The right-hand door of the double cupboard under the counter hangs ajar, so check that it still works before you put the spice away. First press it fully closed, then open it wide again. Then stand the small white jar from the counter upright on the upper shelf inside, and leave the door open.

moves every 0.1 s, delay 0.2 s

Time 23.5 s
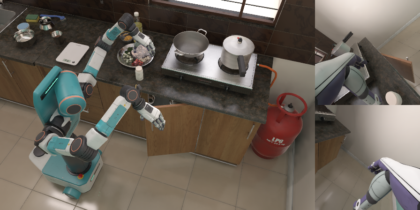C552 R493783444500600500595500468093t515490622i521603619m504605623r487605619l472601598e416770398 L478778567500600500405500532093t515510622i521397619m504395623r487394619l472398598e410791605

hold
R499508504501500499500t500504500i500497501m500496500r500496500l500498501
R498521511503501499500t500507500i500494502m500493500r500493500l500495503
R498534517505501498500t500510500i500491503m500490500r500490500l500493504
R498544523506501497500t500511500i500490503m500489500r500490500l500494503 L499499500
R497549526507500497500t500511500i500489502m500489500r500489500l501493503e508524491
R497551528508499496500t500511500i500489501m500489500r500489500l501492503e508525492
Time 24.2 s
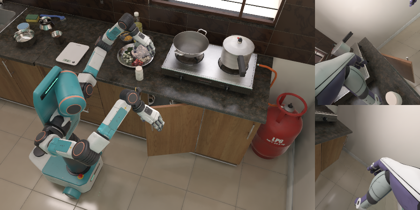C552 R493795450503600505594499467083t515499622i521596621m504597623r488597620l472596602e418775396 L478778567500600500405500532093t515510622i521397619m504395623r487394619l472398598e410791605

R497552528510499496500t500510500i500489501m500489500r500489500l501491503e509528492
R497552529511499496500t500507500i500494500m500490500r500490500l500490503
R498552529512499495500t500506500i500495500m500495500r500496500l500497501
R497551530514498494500t500505500i500497500m500497500r500497500l500498501
R497552530518497494500t500500499i500497500m500497500l500498501
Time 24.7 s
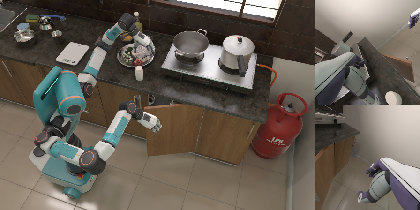C552 R492824467510597523595498468053t515513622i521581623m504580623r488580620l472583606e423790392 L478778567500600500405500532093t515510622i521397619m504395623r487394619l472398598e410791605

R497552530522496493500t501516496i499488499m500492498e500554489
R497552528528494492500t500498500i500499500m500499500e492565485
R495553525534492492500t500499501i500501500e481581483
R494555522533492493500i500506501m500504501e475586489
R495554520528493495500i500502500e474578500
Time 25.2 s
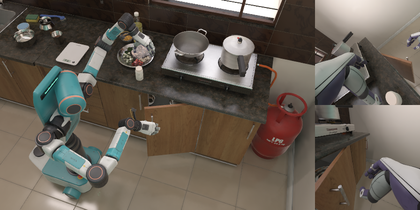C552 R491849483518581556596497473035t516523620i521573623m504574622r488579620l472581607e424819387 L478778567500600500405500532093t515510622i521397619m504395623r487394619l472398598e410791605

R497545520520495498500i500501500e480559510
R500531519511497499500
R501516515505499499500
R501506506
hold
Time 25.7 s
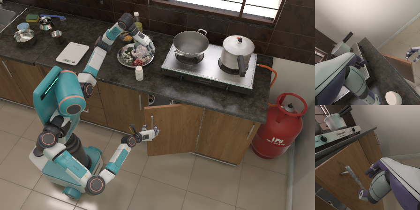C552 R488874497513546588599500485046t515517622i521578623m504578623r488579620l472581607e414854389 L478778567500600500405500532093t515510622i521397619m504395623r487394619l472398598e410791605

hold
R500500501t500501500m500499500r500499500
R502500511t500504500i500496500m500496500r500496500l500496501
R504500522t500505500i500495500m500495500r500495500l500495501
R504500527t500505500i500494500m500495500r500494500l500495501
R504500526t500504500i500493500m500495500r500494500l500495501e511503523
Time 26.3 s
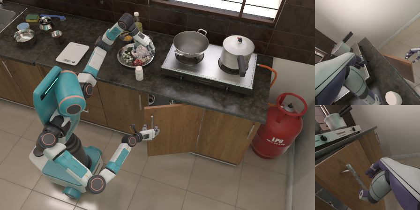C552 R489875500514545588599500484044t515518622i521577623m504577623r488578620l472580607e414857392 L478778567500600500405500532093t515510622i521397619m504395623r487394619l472398598e410791605

R501499525t500504500i500493500m500495500r500494500l500495500
R498499526t500504500i500493500m500495500r500494500l500496500
R497499528t500504500i500493500m500495500r500494500l500496500
R497499530t500505500i500493499m500495500r500494500l500494500
R497500531t500505500i500494499m500495500r500494500l500494500e507502526
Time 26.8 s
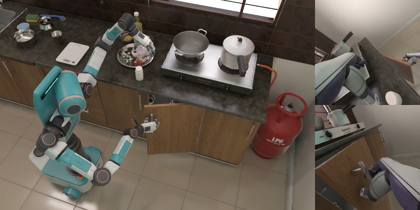C552 R490875514514545588599500484028t515525622i521567623m504569623r488568620l472571608e419860405 L478778567500600500405500532093t515510622i521397619m504395623r487394619l472398598e410791605

R498499532500499500500t500505500i500495499m500495500r500494500l500495500e507500527
R499499533t500505500i500496499m500495500r500494500l500495500e508498529
R500500535t500505500i500496499m500495500r500494500l500495500e511491529
R502500535t500505500m500495500r500494500l500495500e510490531
R504499532500499499500t500505500m500495500r500494500l501495500
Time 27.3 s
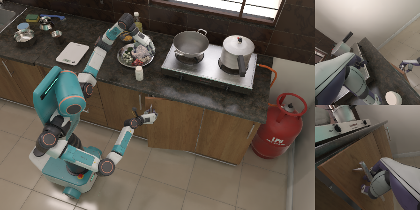C552 R489875530513545588599501485014t515531622i521558622m504562623r488560620l472564608e423861420 L478778567500600500405500532093t515510622i521397619m504395623r487394619l472398598e410791605

R504499525t500505500i500498500m500495500l501495499
R503500518t500505500m500495500r500497498l500495499
R501499513t500500499i500498500m500500499
R501499508t501509497i500497499m500497499r501497498
R500499505t502514494i500495498m500496498l500505501
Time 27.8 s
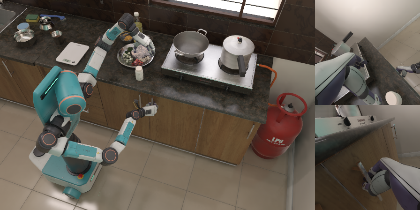C552 R491875548512545588599500487000t515539622i521554621m504553623r487554621l473555607e426858435 L478778567500600500405500532093t515510622i521397619m504395623r487394619l472398598e410791605

R499499505t502515495r500499500l501505501
Rt502514495i500496499m500497499l501503501
Rt502514494i500495499m500497499l501499500
R498499504t503515493i500495498r500499500
R497499499t503517492i500493497m501495498
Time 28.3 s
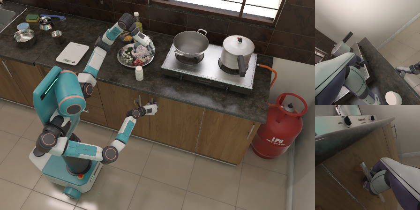C552 R492875549513545588599500486000t514543621i521551620m504550622r488552619l473559608e426858436 L478778567500600500405500532093t515510622i521397619m504395623r487394619l472398598e410791605

R496499492t503518491i499492497l500499500
R496499480t503518491i499490496r500498499e501499479
R495499471t503519491m500494498e500499469
R495500462t503520489i499489495m500494497r501495498e497500462
R496500454t504521489i498489495m500494497l500499500
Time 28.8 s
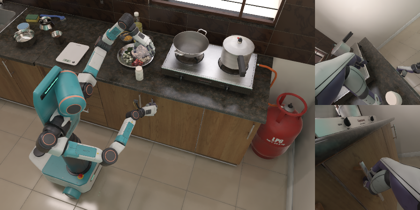C552 R490875545512545588599500486000t515545621i521553620m505550622r487554620l473557607e426858432 L478778567500600500405500532093t515510622i521397619m504395623r487394619l472398598e410791605

R499499449t504523488i498488495m501494497
R502499447i499487495m501494497e492491452
R505499447t505524486i499486494m501493496l500499500
R508499448500500501500t504523487m500493496
R511499449t504526485i497485493m500491496
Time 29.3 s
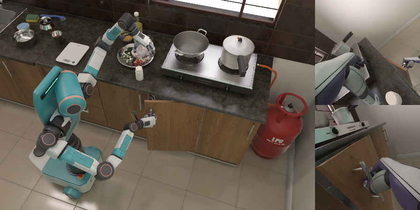C552 R489875520513545588599500486000t515546620i522553621m504549622r488552619l473556607e422857408 L478778567500600500405500532093t515510622i521397619m504395623r487394619l472398598e410791605

R514500450500500500500i500482493m501491496l500498500e492480466
R518500451500501500500t507528483r501496498e494476470
R521500452i500481492
R523500456t507530482i497483492m502490495
R523499460499502500500t507531481i497483492l501497499
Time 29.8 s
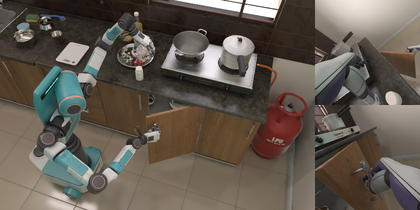C552 R497875492513545588599500485000t514547620i522551620m503549623r488552619l472556607e417848388 L478778567500600500405500532093t515510622i521397619m504395623r487394619l472398598e410791605

R521499466t507531480i497482491m502489494
R518500473t508532479i497481490m503489494
R514500480500501501500t508533478i498479490r500495498l501501500
R509500486t508533477i498478489m502488494l501502500
R504500493t508534476i497477488m502487493r501494497
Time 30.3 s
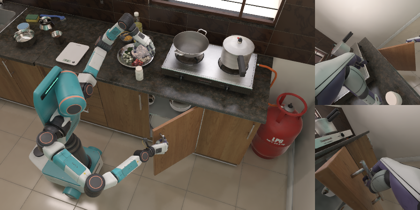C552 R509875473515545588599499484000t513548620i521552620m503548623r488553619l472556607e418836382 L478778567500600500405500532093t515510622i521397619m504395623r487394619l472398598e410791605

R501500497r501493497
Rt508535474i497476487m501486492l500501500
Rt508536473
Rt506529481i497481491m501489494r501495498
R503500496t502511495i499494498m500496498r501498499l500499500
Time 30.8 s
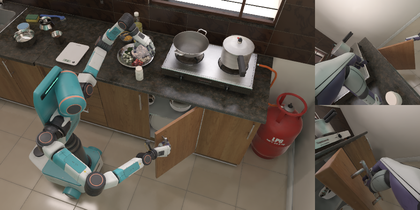C552 R512875469515545588599500484000t514549620i522551620m504548623r487553620l472558607e419832383 L478778567500600500405500532093t515510622i521397619m504395623r487394619l472398598e410791605

R508500493t500499500i500501500m500501500r500501500
R509500485l500501500
R507499477t500500499i500501500m500501500r500501500
R498497466500502500500t500500499m500501500r500501500l500502500
R486496459500504500500t499498499i499501500m500502499r500500499l500503500
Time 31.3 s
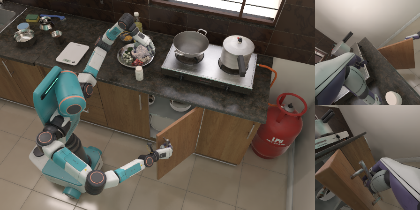C552 R515875465515545588599500483000t514547621i523554621m504550624r487557620l472559607e420829383 L478778567500600500405500532093t515510622i521397619m504395623r487394619l472398598e410791605

R469497463501508500500t499497499i499501500m501501497r501501498l500508500e459522461
R457496476503512500500t500492499i498502500m501504496r500508499l500510501e446545462
R456498492503516499500t501487501i499508501m500510499r500508499l499513500e446559476
R456500503503519498500t501486501i499509501m500510500r500510500l500512499e452561493
R458501513504522497500t501487501i500510501m500510500r500511500l501512498e462561508
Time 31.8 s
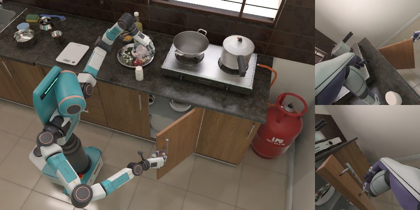C552 R502873449528543586595501469007t514538621i522560622m504559623r488563619l472568608e404836368 L478778567500600500405500532093t515510622i521397619m504395623r487394619l472398598e410791605

R463499525505524496500t500488500i500510500m500510500r500512500l501512497
R469500537506525496500t500488500i500511500m500511500r500512500l500511497
R478498546505526495500t500488500i500511500m500511500r500511500l500510497e506559563
R487497553505526495500t500488500i500511500m500511500r500511500l500508497e517551579
R498496558505524495500t500488500i500511500m500511500r500511500l500508497e523539590
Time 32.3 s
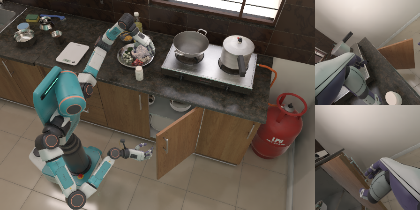C552 R483874461564535569573500432042t515519622i521576623m504576623r487580619l472587605e387869376 L478778567500600500405500532093t515510622i521397619m504395623r487394619l472398598e410791605

R508495556504522496500t500488500i500511499m500511500r500511500l500508496e528521588
R518493548502519496500t500489500i500510499m500511500r500509500l500508496e531503576
R526493532501514497500t500494500r500506500e530490553
R528495506501507499500r500502500l499502499e521487520
R527497485r500499500e512490495
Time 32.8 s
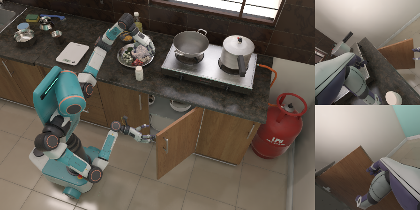C552 R488871487589525539540499408077t515501622i521592622m504593623r487596620l472599600e400885419 L478778567500600500405500532093t515510622i521397619m504395623r487394619l472398598e410791605

R526498476500501500500l500499501e508492486
R527497476l500498501e507492486
R530496478i500503499e509490489 L499499501
R532498481l500498501e510489492 L500500501
R533498483l500498501e511488495 L499500501
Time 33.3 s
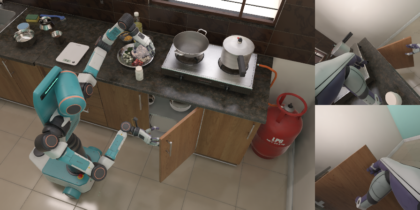C552 R502870479591524534535500406079t515500622i521593622m504595623r487596620l472599600e408879420 L478778567500600500406500533093t515510622i521397619m504395623r487394619l472398598e411791605

R534497484l500498501e514485496 L499499501
R535497485l500498501e516481497
R536497486l500498501e516481500 L499499500
R537498486500500500500e516482504 L501500498
R538498489e519477506 L501500499
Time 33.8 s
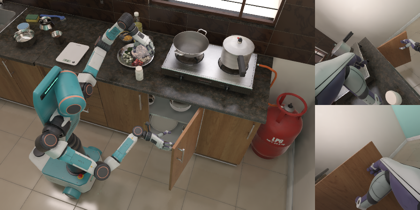C552 R524868469590524535536500407080t515500622i521595622m504595623r487596620l472596601e415871418 L477778568500600500405500532093t515510622i521397619m504395623r487394619l472398598e410791605

R538497493i500499500e523469509
R537497496e522465512
R531497498i500499500e519470515
R524497499i500501500e513477517
R517498500e508485516 L500499499
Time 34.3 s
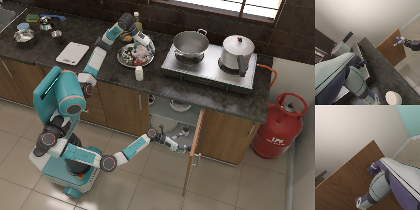C552 R545867464591524535536500407079t515500622i521594622m504595623r487596620l472595602e427856423 L478778567500600500405500532093t515510622i521397619m504395623r487394619l472398598e410791605

R509498500
R496499498
R483499495500501501500
R473499488500503502500e492508467
R466498482499503502500e487514463
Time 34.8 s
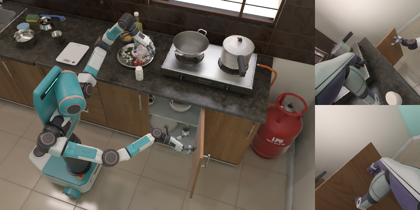C552 R549867463590524535536500407080t515500622i521595622m504595623r487596620l472595602e430850427 L478778567500600500405500532093t515510622i521397619m504395623r487394619l472398598e410791605

R462498473499503503500e479520459
R460497465499504503500e477516457
R461496460499504503500e477510456
R464496460499504503500e473514463
R468496462499504502500e469523474
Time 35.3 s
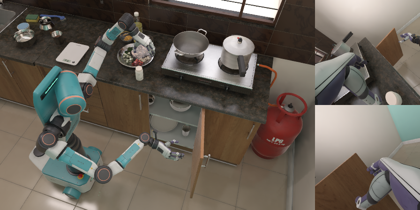C552 R529866449591530528530500404080t515500622i521595622m504595623r487596620l472595602e421857406 L478778567500600500405500532093t515510622i521397619m504395623r487394619l472398598e410791605

R472496465499504502500e471519479
R479498471499503502500
R486498480
R493499490
R498500497500501500500
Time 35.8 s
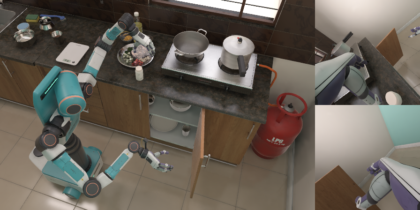C552 R515864431591534523524500403080t515500622i521595622m504595623r487596620l472595602e407865391 L478778567500600500405500532093t515510622i521397619m504395623r487394619l472398598e410791605

R499499500
hold
R500498500 L499498500
R500493501e492512514 L498494501e496493501
R500484501e485519529 L497486501e492484501
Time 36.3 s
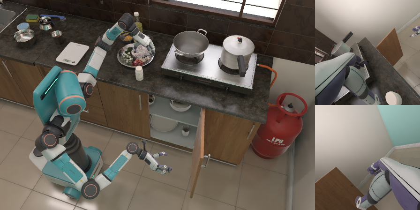C552 R513864429591534522523500403080t515500622i521595622m504595623r487596620l472595602e405865389 L478778567500600500405500532093t515510622i521397619m504395623r487394619l472398598e410791605

R498478500499500499500e483514536 L497479501500500499500e490475501
R499474499e485507538 L498475500e488469500
R499474500e488500536 L499474500e489468500
R499478500e490493530 L499478500e491472500
R500479500e491490528 L500479500e492474501
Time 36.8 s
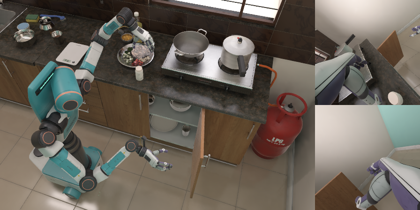C552 R513853429592534522523499403080t515500622i521595622m504595623r487596620l472595602e399871404 L477768567500600500405500532093t515510622i521397619m504395623r487394619l472398598e406780605

R500480500e492488526 L500479500e492474501
R499480500e493487526 L500480500e492474500
R500481500e493486525 L500482500e493476501
R500482501e494485527 L500481500e494475500
R500482500e494485531 L501480500e495475500
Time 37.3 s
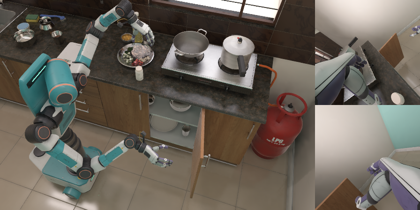C552 R513843429592534522523499403080t515500622i521595622m504595623r487596620l472595602e395865419 L477757567500600500405500532093t515510622i521397619m504395623r487394619l472398598e401764605

R499484500501500500500e493484534 L501482499e495477500
R499489500e492483534 L501488499e496481502
R500497500e495490532 L501496499500500500500
R500500499e498498520
R500501499500501501500
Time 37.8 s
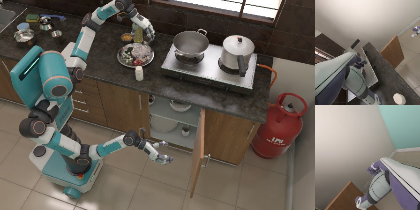C552 R513834429591534522524500403080t515500622i521595622m504595623r487596620l472595602e391856436 L477748567500600500405500532093t515510622i521397619m504395623r487394619l472398598e398751605

hold
hold
L506502509499501494500t500499500i500501500m500501500r500501500l500501500
L514505518498502486500t500495500i500504501m500505500r500505500l500503502
L522505524498502479500
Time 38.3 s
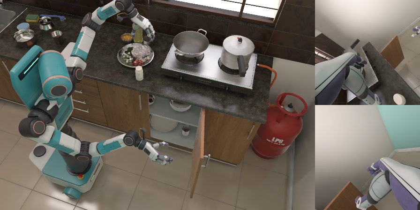C552 R513834428591535521523500403080t515500622i521595622m504595623r487596620l472595602e391856441 L478748568502600500405501532093t515510622i521397619m504395623r487394619l472399598e398751605

L528503523498502473500t500495500m500505500r500505500
L533497519498502470500t500495500m500505500r500505500l500502501
L537490516498502468500t500495500m500505500r500505500l500503502
L538482512499500467500t500499500i500497499m500501500r500503500
L539475508500499467500t500487501i500504501m500503500l500502501
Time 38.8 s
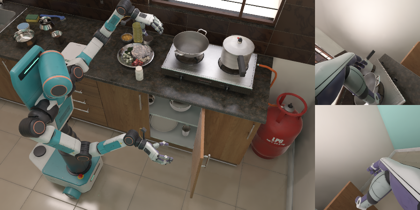C552 R514835429591535522523500403080t515500622i521595622m504595623r487596620l472595602e391856441 L495749579547588494418546535086t515503622i521400620m504402623r488402620l472402601e408780609

R499499500 L539468505501497468500t500499500i500505502m500501500
L538465504501496471500
L535465501502495475500
R500500500 L533467500502494479500e516492491
R500499500 L532466499503494481500e536500476
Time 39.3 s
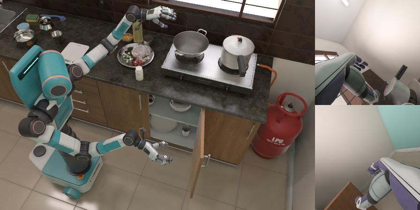C552 R513834429591535521523500403080t515500622i521595622m504595623r487596620l472595602e390856442 L518732582587548497455583534079t515498622i521405621m504405623r488404620l472405602e417793604

L536463495503492482500e548502463
L539461491503490484500e549494457
L539460489503489486500
R498499499 L538463486501487488500
L539470483496485491500
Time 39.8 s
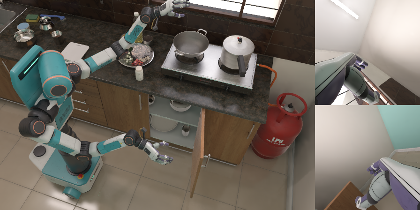C552 R514835429591535521523500403080t515500622i521595622m504595623r487596620l472595602e391855442 L536713581597520511477591534080t515500622i521405622m504405623r488404620l472405602e436790589

L533483478493486494500
R500499500 L520501476490488497500
L509510484491491499500
L503509495495495500500
L500503501
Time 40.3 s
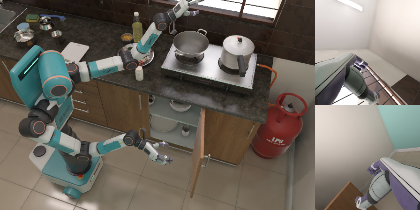C552 R513834429591535521523500403080t515500622i521595622m504595623r487596620l472595602e390856442 L554701570594509534484597520080t515500622i521405622m504405623r488404620l472405602e456784558

hold
hold
R500500500 L498511493497497500500
L495524486494494501500
L492537482494491503500
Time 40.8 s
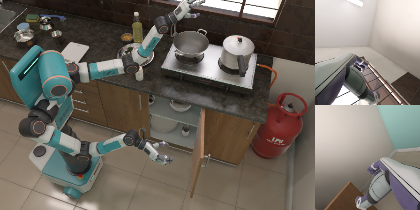C552 R513834429591535521523500403080t515500622i521595622m504595623r487596620l472595602e390856442 L555703569592510537483597516080t515500622i521405622m504405623r488404620l472405602e458786552

L486547484494488505500
L480554488495486507500
L477557491497485508500
L475558494498485509500
L473557496500484510500
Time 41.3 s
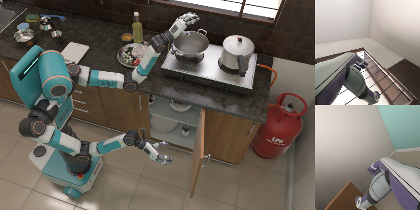C552 R513834429591535521523500403080t515500622i521595622m504595623r487596620l472595602e391856442 L547728561582522553473596502080t515500622i521405622m504405623r488404620l472405602e457807534

L470556498501484511500e480541490
L469555498502485513500e478539499
L467554499503485514500e477536504
L466553498504485515500e476533510
L464553499505485517500e474531508
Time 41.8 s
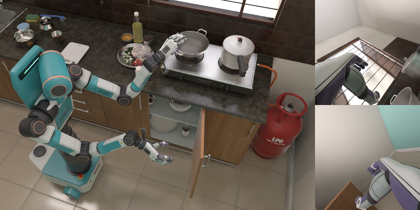C552 R513834429591535521523500403080t515500622i521595622m504595623r487596620l472595602e391856442 L531759560559534573455589494080t515500622i521405622m504405623r488404620l472405602e447831526

L463552500506486519500e473530501
L462551498506487520500e473527506
L461550498507487522500e473524515
L459549499508488524500e471523511
L458549497508489526500e469523503
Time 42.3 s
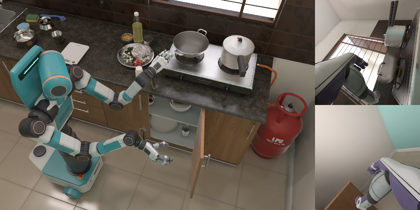C552 R513834429591535521523500403080t515500622i521595622m504595623r487596620l472595602e391856442 L509788560525539589430571488080t515500622i521405622m504405623r488404620l472405602e432848530

L458548495509489528500e468521502
L457546495509490530500e469517508
L459542496508492530500e470515508
L463537496508494529500e473513505
L471529495506495525500e481508508
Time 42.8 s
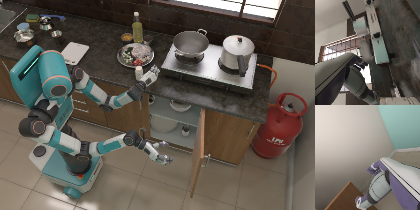C552 R513834429591535521523500403080t515500622i521595622m504595623r487596620l472595602e391856442 L487812558493528596408536483080t515500622i521405622m504405623r488404620l472405602e415860535

L479519497504497519500e488504507
L488510499502498510500
L495505499
hold
L499500500
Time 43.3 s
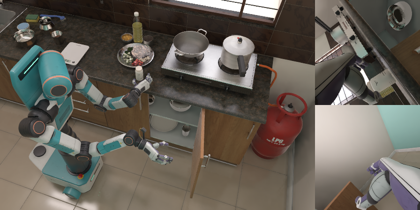C552 R513834429591535521523500403080t515500622i521595622m504595623r487596620l472595602e391856442 L473825557478512597402501478080t515500622i521405622m504405623r488404620l472405602e405864538

hold
hold
L497504511t500499500i500502500m500502500r500501500l500501501
L495507522t500496500i500505501m500505500r500504500l501504502e484504510
L493508529i500503501e480505508
L492506529t500496500i500504501m500505500r500504500l500504502e480505509
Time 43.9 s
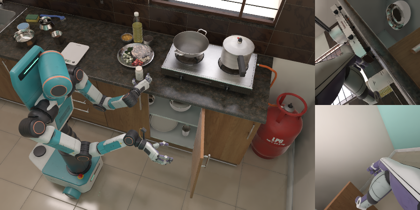C552 R513834429591535521523500403080t515500622i521595622m504595623r487596620l472595602e391856442 L472826560477512597403500477078t515499622i521406622m504406623r488405620l472405602e403865540

L494504525t500496500i500505501m500505500r500504500l500504502
L496501519m500505500r500504500l500504501
L497500510t500497500i500505500m500505500r500504500l500504501
Lt500497500m500505500r500504500l500503501
Lt500497500i500503500m500505500r500505500l500499500
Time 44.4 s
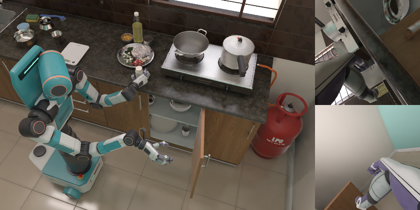C552 R513834429591535521523500403080t515500622i521595622m504595623r487596620l472595602e391856442 L469829573477513597403500477065t515494622i521413623m504414623r488411620l472412605e395866545

L500499500t500497500i500505500m500505500r500505500l500499500
Lt500497500i500506500m500505500r500505500l500503501
Lt500496500i500504500m500505500r500505500
Lt500496500i500504500m500505500r500505500l500504501
Lt500496500i500505500m500505500r500505500l500505501
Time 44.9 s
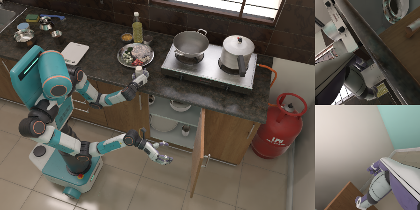C552 R513834429591535521523500403080t515500622i521595622m504595623r487596620l472595602e391856442 L469829573478512597403500477054t515489622i521420623m504421623r488418620l472414605e394866545

Lt500496500i500505500m500505500r500505500
L500498500t500501500i500506500m500500499r500505500
L500491500t500492499i500503500m500502499r500507500l501503501
L500482499t501483497i500506499m500504499r500505500l501506501
L500477498t501475495i500509499m500506499r500503499l500507501
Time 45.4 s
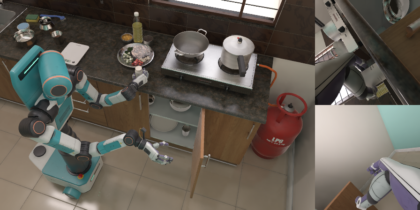C552 R513834429591535521523500403080t515500622i521595622m504595623r487596620l472595602e391856442 L469828573478512597403500477047t515488622i521426623m504425623r488426620l472421607e394866545

L500478497t501477495r500504499
L500486498t500477494i499513498m500508498l500505500
Lt500478495r500504499
L499499500
hold
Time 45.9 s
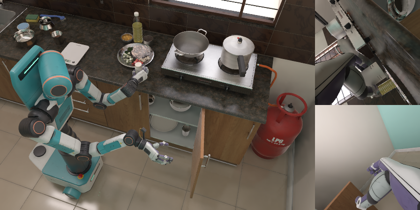C552 R513834429591534521523500403080t515500622i521595622m504595623r487596620l472595602e391856442 L469819572478513597403500477044t516484622i521425623m504426623r487426620l472429608e402865544

hold
hold
L509502492
L520503483500501500500t499477494i500512498r501503500
L526503472500502501500
L525502463500503500500
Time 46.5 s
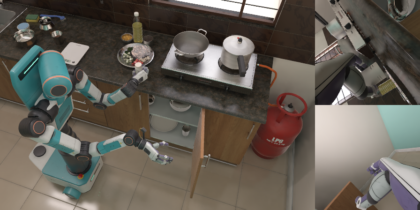C552 R513834429591534521523500403080t515500622i521595622m504595623r487596620l472595602e391856442 L470819571477512597403500477044t516485622i520426623m504426623r487427619l472430608e403864543

L519501454500506500500e514496477
L512501449500508500500e507498477
L503505447500511500500t498478494r500504499e496502478
L497511448500514500500e485506483
L494524457500516500500e475510498
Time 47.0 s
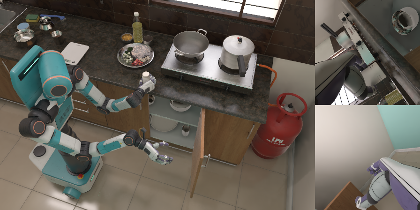C552 R513834429591535521523500403080t515500622i521595622m504595623r487596620l472595602e391856442 L482821549486512598401500486043t516485622i521426623m504426623r488427620l472430608e411862530

L494536468500517500500e475510521
L497545480500516500500e478507538
L500550491499515500500e476504539
L504552498499513500500e475503533
L507552503500511500500e478501528
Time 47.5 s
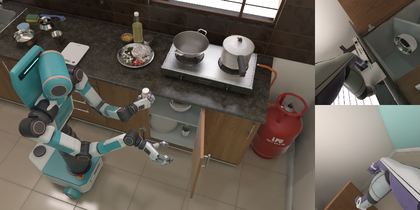C552 R513834429591535522523500403080t515500622i521595622m504595623r487596620l472595602e391856442 L481836528515512598401500515043t516485622i521426623m504426623r487427619l472430608e400866534

L510551507500509500500e484499525
L510551510499508500500e488497522
L510550513500506500500e492497518
L510549517500503501500e496497513
L511547521499500501500t497478494r500503499l500501500e501498507
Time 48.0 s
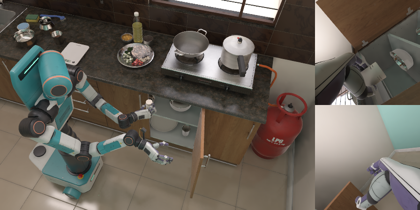C552 R513834429591535521523500403080t515500622i521595622m504595623r487596620l472595602e391856442 L487865529535512593406500535043t516485622i521426623m504426623r487427619l472430608e389867550

L512545524499497500500e505499502
L513543526500495500500
L514541528500493500500
L515537531499490500500
L516533535499488500500
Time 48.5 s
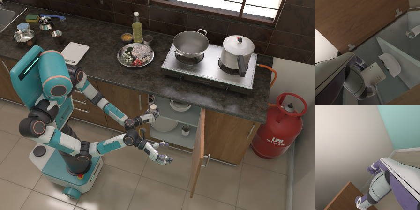C552 R513834429591535521523500403080t515500622i521595622m504595623r487596620l472595602e391856442 L493892541532512594405500533043t515484622i521426623m504426623r487426619l472430608e391866552

L517527538500487500500
L516522539500486501500
L515516538499488501500
L513512534499492500500
L509511526499496500500
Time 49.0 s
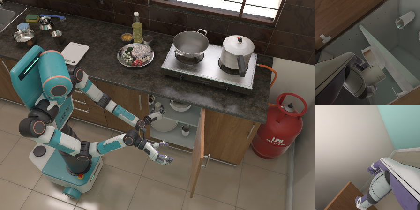C552 R513834429591535521523500403080t515500622i521595622m504595623r487596620l472595602e391856442 L501909561509511599400500510043t514484622i521426623m504426623r487426619l472429608e405863544

L505510516t499478495m501508498r501503500l500502500
R499499500 L502505507500500500500
hold
R500500500 L500500499
R500499501
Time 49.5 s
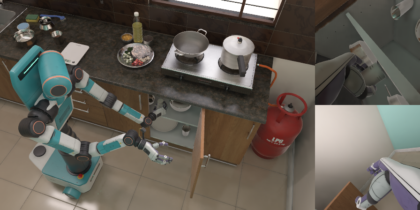C552 R513834429591534521523500403080t515500622i521595622m504595623r487596620l472595602e390856442 L505915574502512599400500502044t514485622i521426623m504426623r488426619l472430608e415859541

L500499500
hold
R500499500
R499499499 L500499500
hold
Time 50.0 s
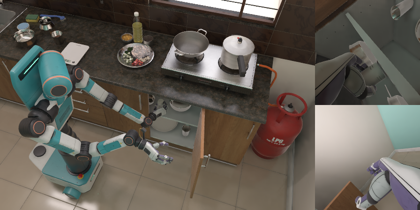C552 R513835429591535522523500403080t515500622i521595622m504595623r487596620l472595602e391856442 L506915573502512599400500502044t514485622i521426623m504426623r488426620l472430608e415859541

hold
hold
L500500500
L500503500
L500505499t500477495i500511499m500508498r500504499
L500505499
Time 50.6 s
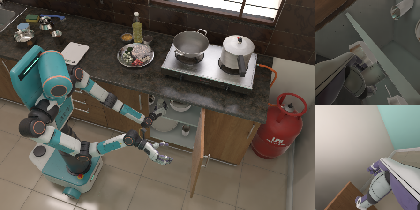C552 R513834429591535521523500403080t515500622i521595622m504595623r487596620l472595602e391856442 L506915573502512599400500502044t514485622i521426623m504426623r488426620l472430608e415859541

R500499501 L500505500
L499506500
R500500500 L500500500
L499498500t504477495r500503500l502502500
hold
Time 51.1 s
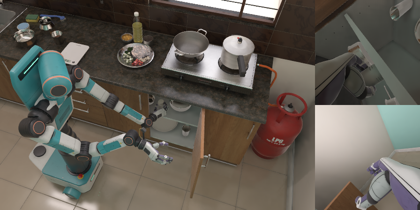C552 R513834429591534521523500403080t515500622i521595622m504595623r487596620l472595602e391856442 L506917573502512599400500502044t512485622i521426623m504426623r487426619l471429608e418858538

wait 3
Lt502480496i500510499m500507499l500501500
Lt501492499i500504500m500503500r500501500
Lt500501500i500499500m500499500r500499500l500499500
hold
Lt500501500r500499500l501499500
Li500499500m500499500r500499500l500499500
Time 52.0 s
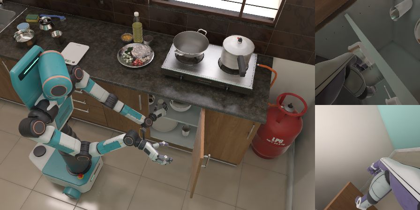C552 R513834429591535521523500403080t515500622i521595622m504595623r487596620l472595602e390856442 L506917573502512599400500502047t514487622i521425623m504425623r487425620l472429608e417858539

Lt500502500i500498500m500498500r500497500l500497500
Lt501505500i500493500m500493500r500493500l500494499
Lt501507500i500490500m500490500r500489500l501488498
Lt501508500i500489500m500489500r500488500l500485496
Lt501507500i500490499m500490500r500490500l500487497
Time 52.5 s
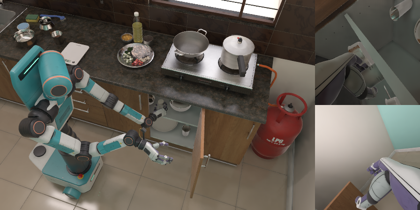C552 R513834429591535521523500403080t515500622i521595622m504595623r487596620l472595602e390856442 L506917573502512599400500502055t514490622i521420623m504420623r487420620l472425607e417858539

Lt500503500i500494499l500491497
Ll500497499
Lt500499500l500498499
hold
L499499495
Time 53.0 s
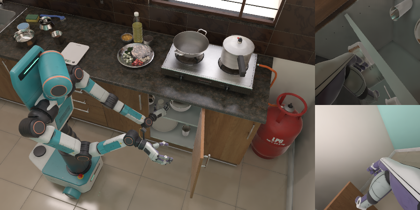C552 R513834429591535521523500403080t515500622i521595622m504595623r487596620l472595602e390856442 L506917573502512599400500502074t515498622i521408622m504409623r487409620l472409604e417858539

L498499488l500501500
L497499480l500500501
L496497473
L493495464
L490493458
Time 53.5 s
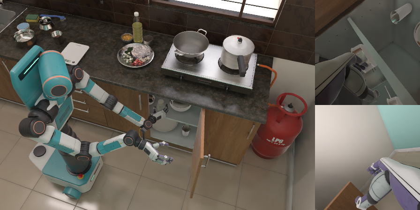C552 R513834429591535521523500403080t515500622i521595622m504595623r487596620l472595602e390856442 L505917567502512599400500502073t515497622i521408622m504409623r487408620l472408603e417859537

L488491455
L486490455
L485490459
L486491464
L489493471
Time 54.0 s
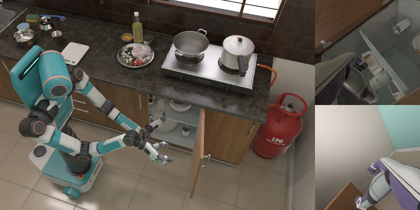C552 R513834429591535521523500403080t515500622i521595622m504595623r487596620l472595602e391856442 L500913545502512599400500502073t515497622i521408622m504409623r487408620l472408603e411862529

L493494478
L496497488
L498499495
hold
L500499501
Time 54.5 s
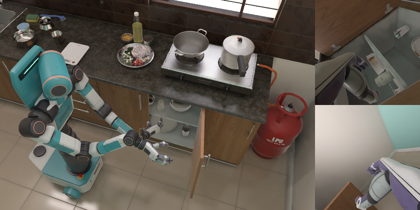C552 R513834429591535521523500403080t515500622i521595622m504595623r487596620l472595602e391856442 L494909531502512599400500502073t515497622i521408622m504409623r487408620l472408603e407864522

hold
hold
hold
hold
hold
hold
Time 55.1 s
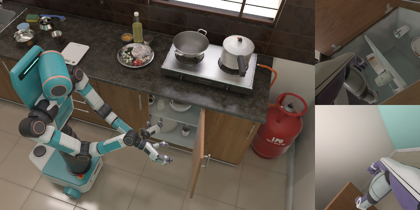C552 R513834429591535521523500403080t515500622i521595622m504595623r487596620l472595602e390856442 L494909531502512599400500502073t515497622i521408622m504409623r487408620l472408603e407864522

hold
hold
hold
hold
hold
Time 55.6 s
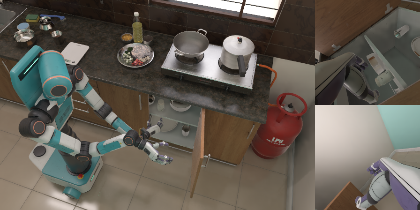C552 R513834429591535521523500403080t515500622i521595622m504595623r487596620l472595602e390856442 L494909531502512599400500502073t515497622i521408622m504409623r487408620l472408603e407864522

done
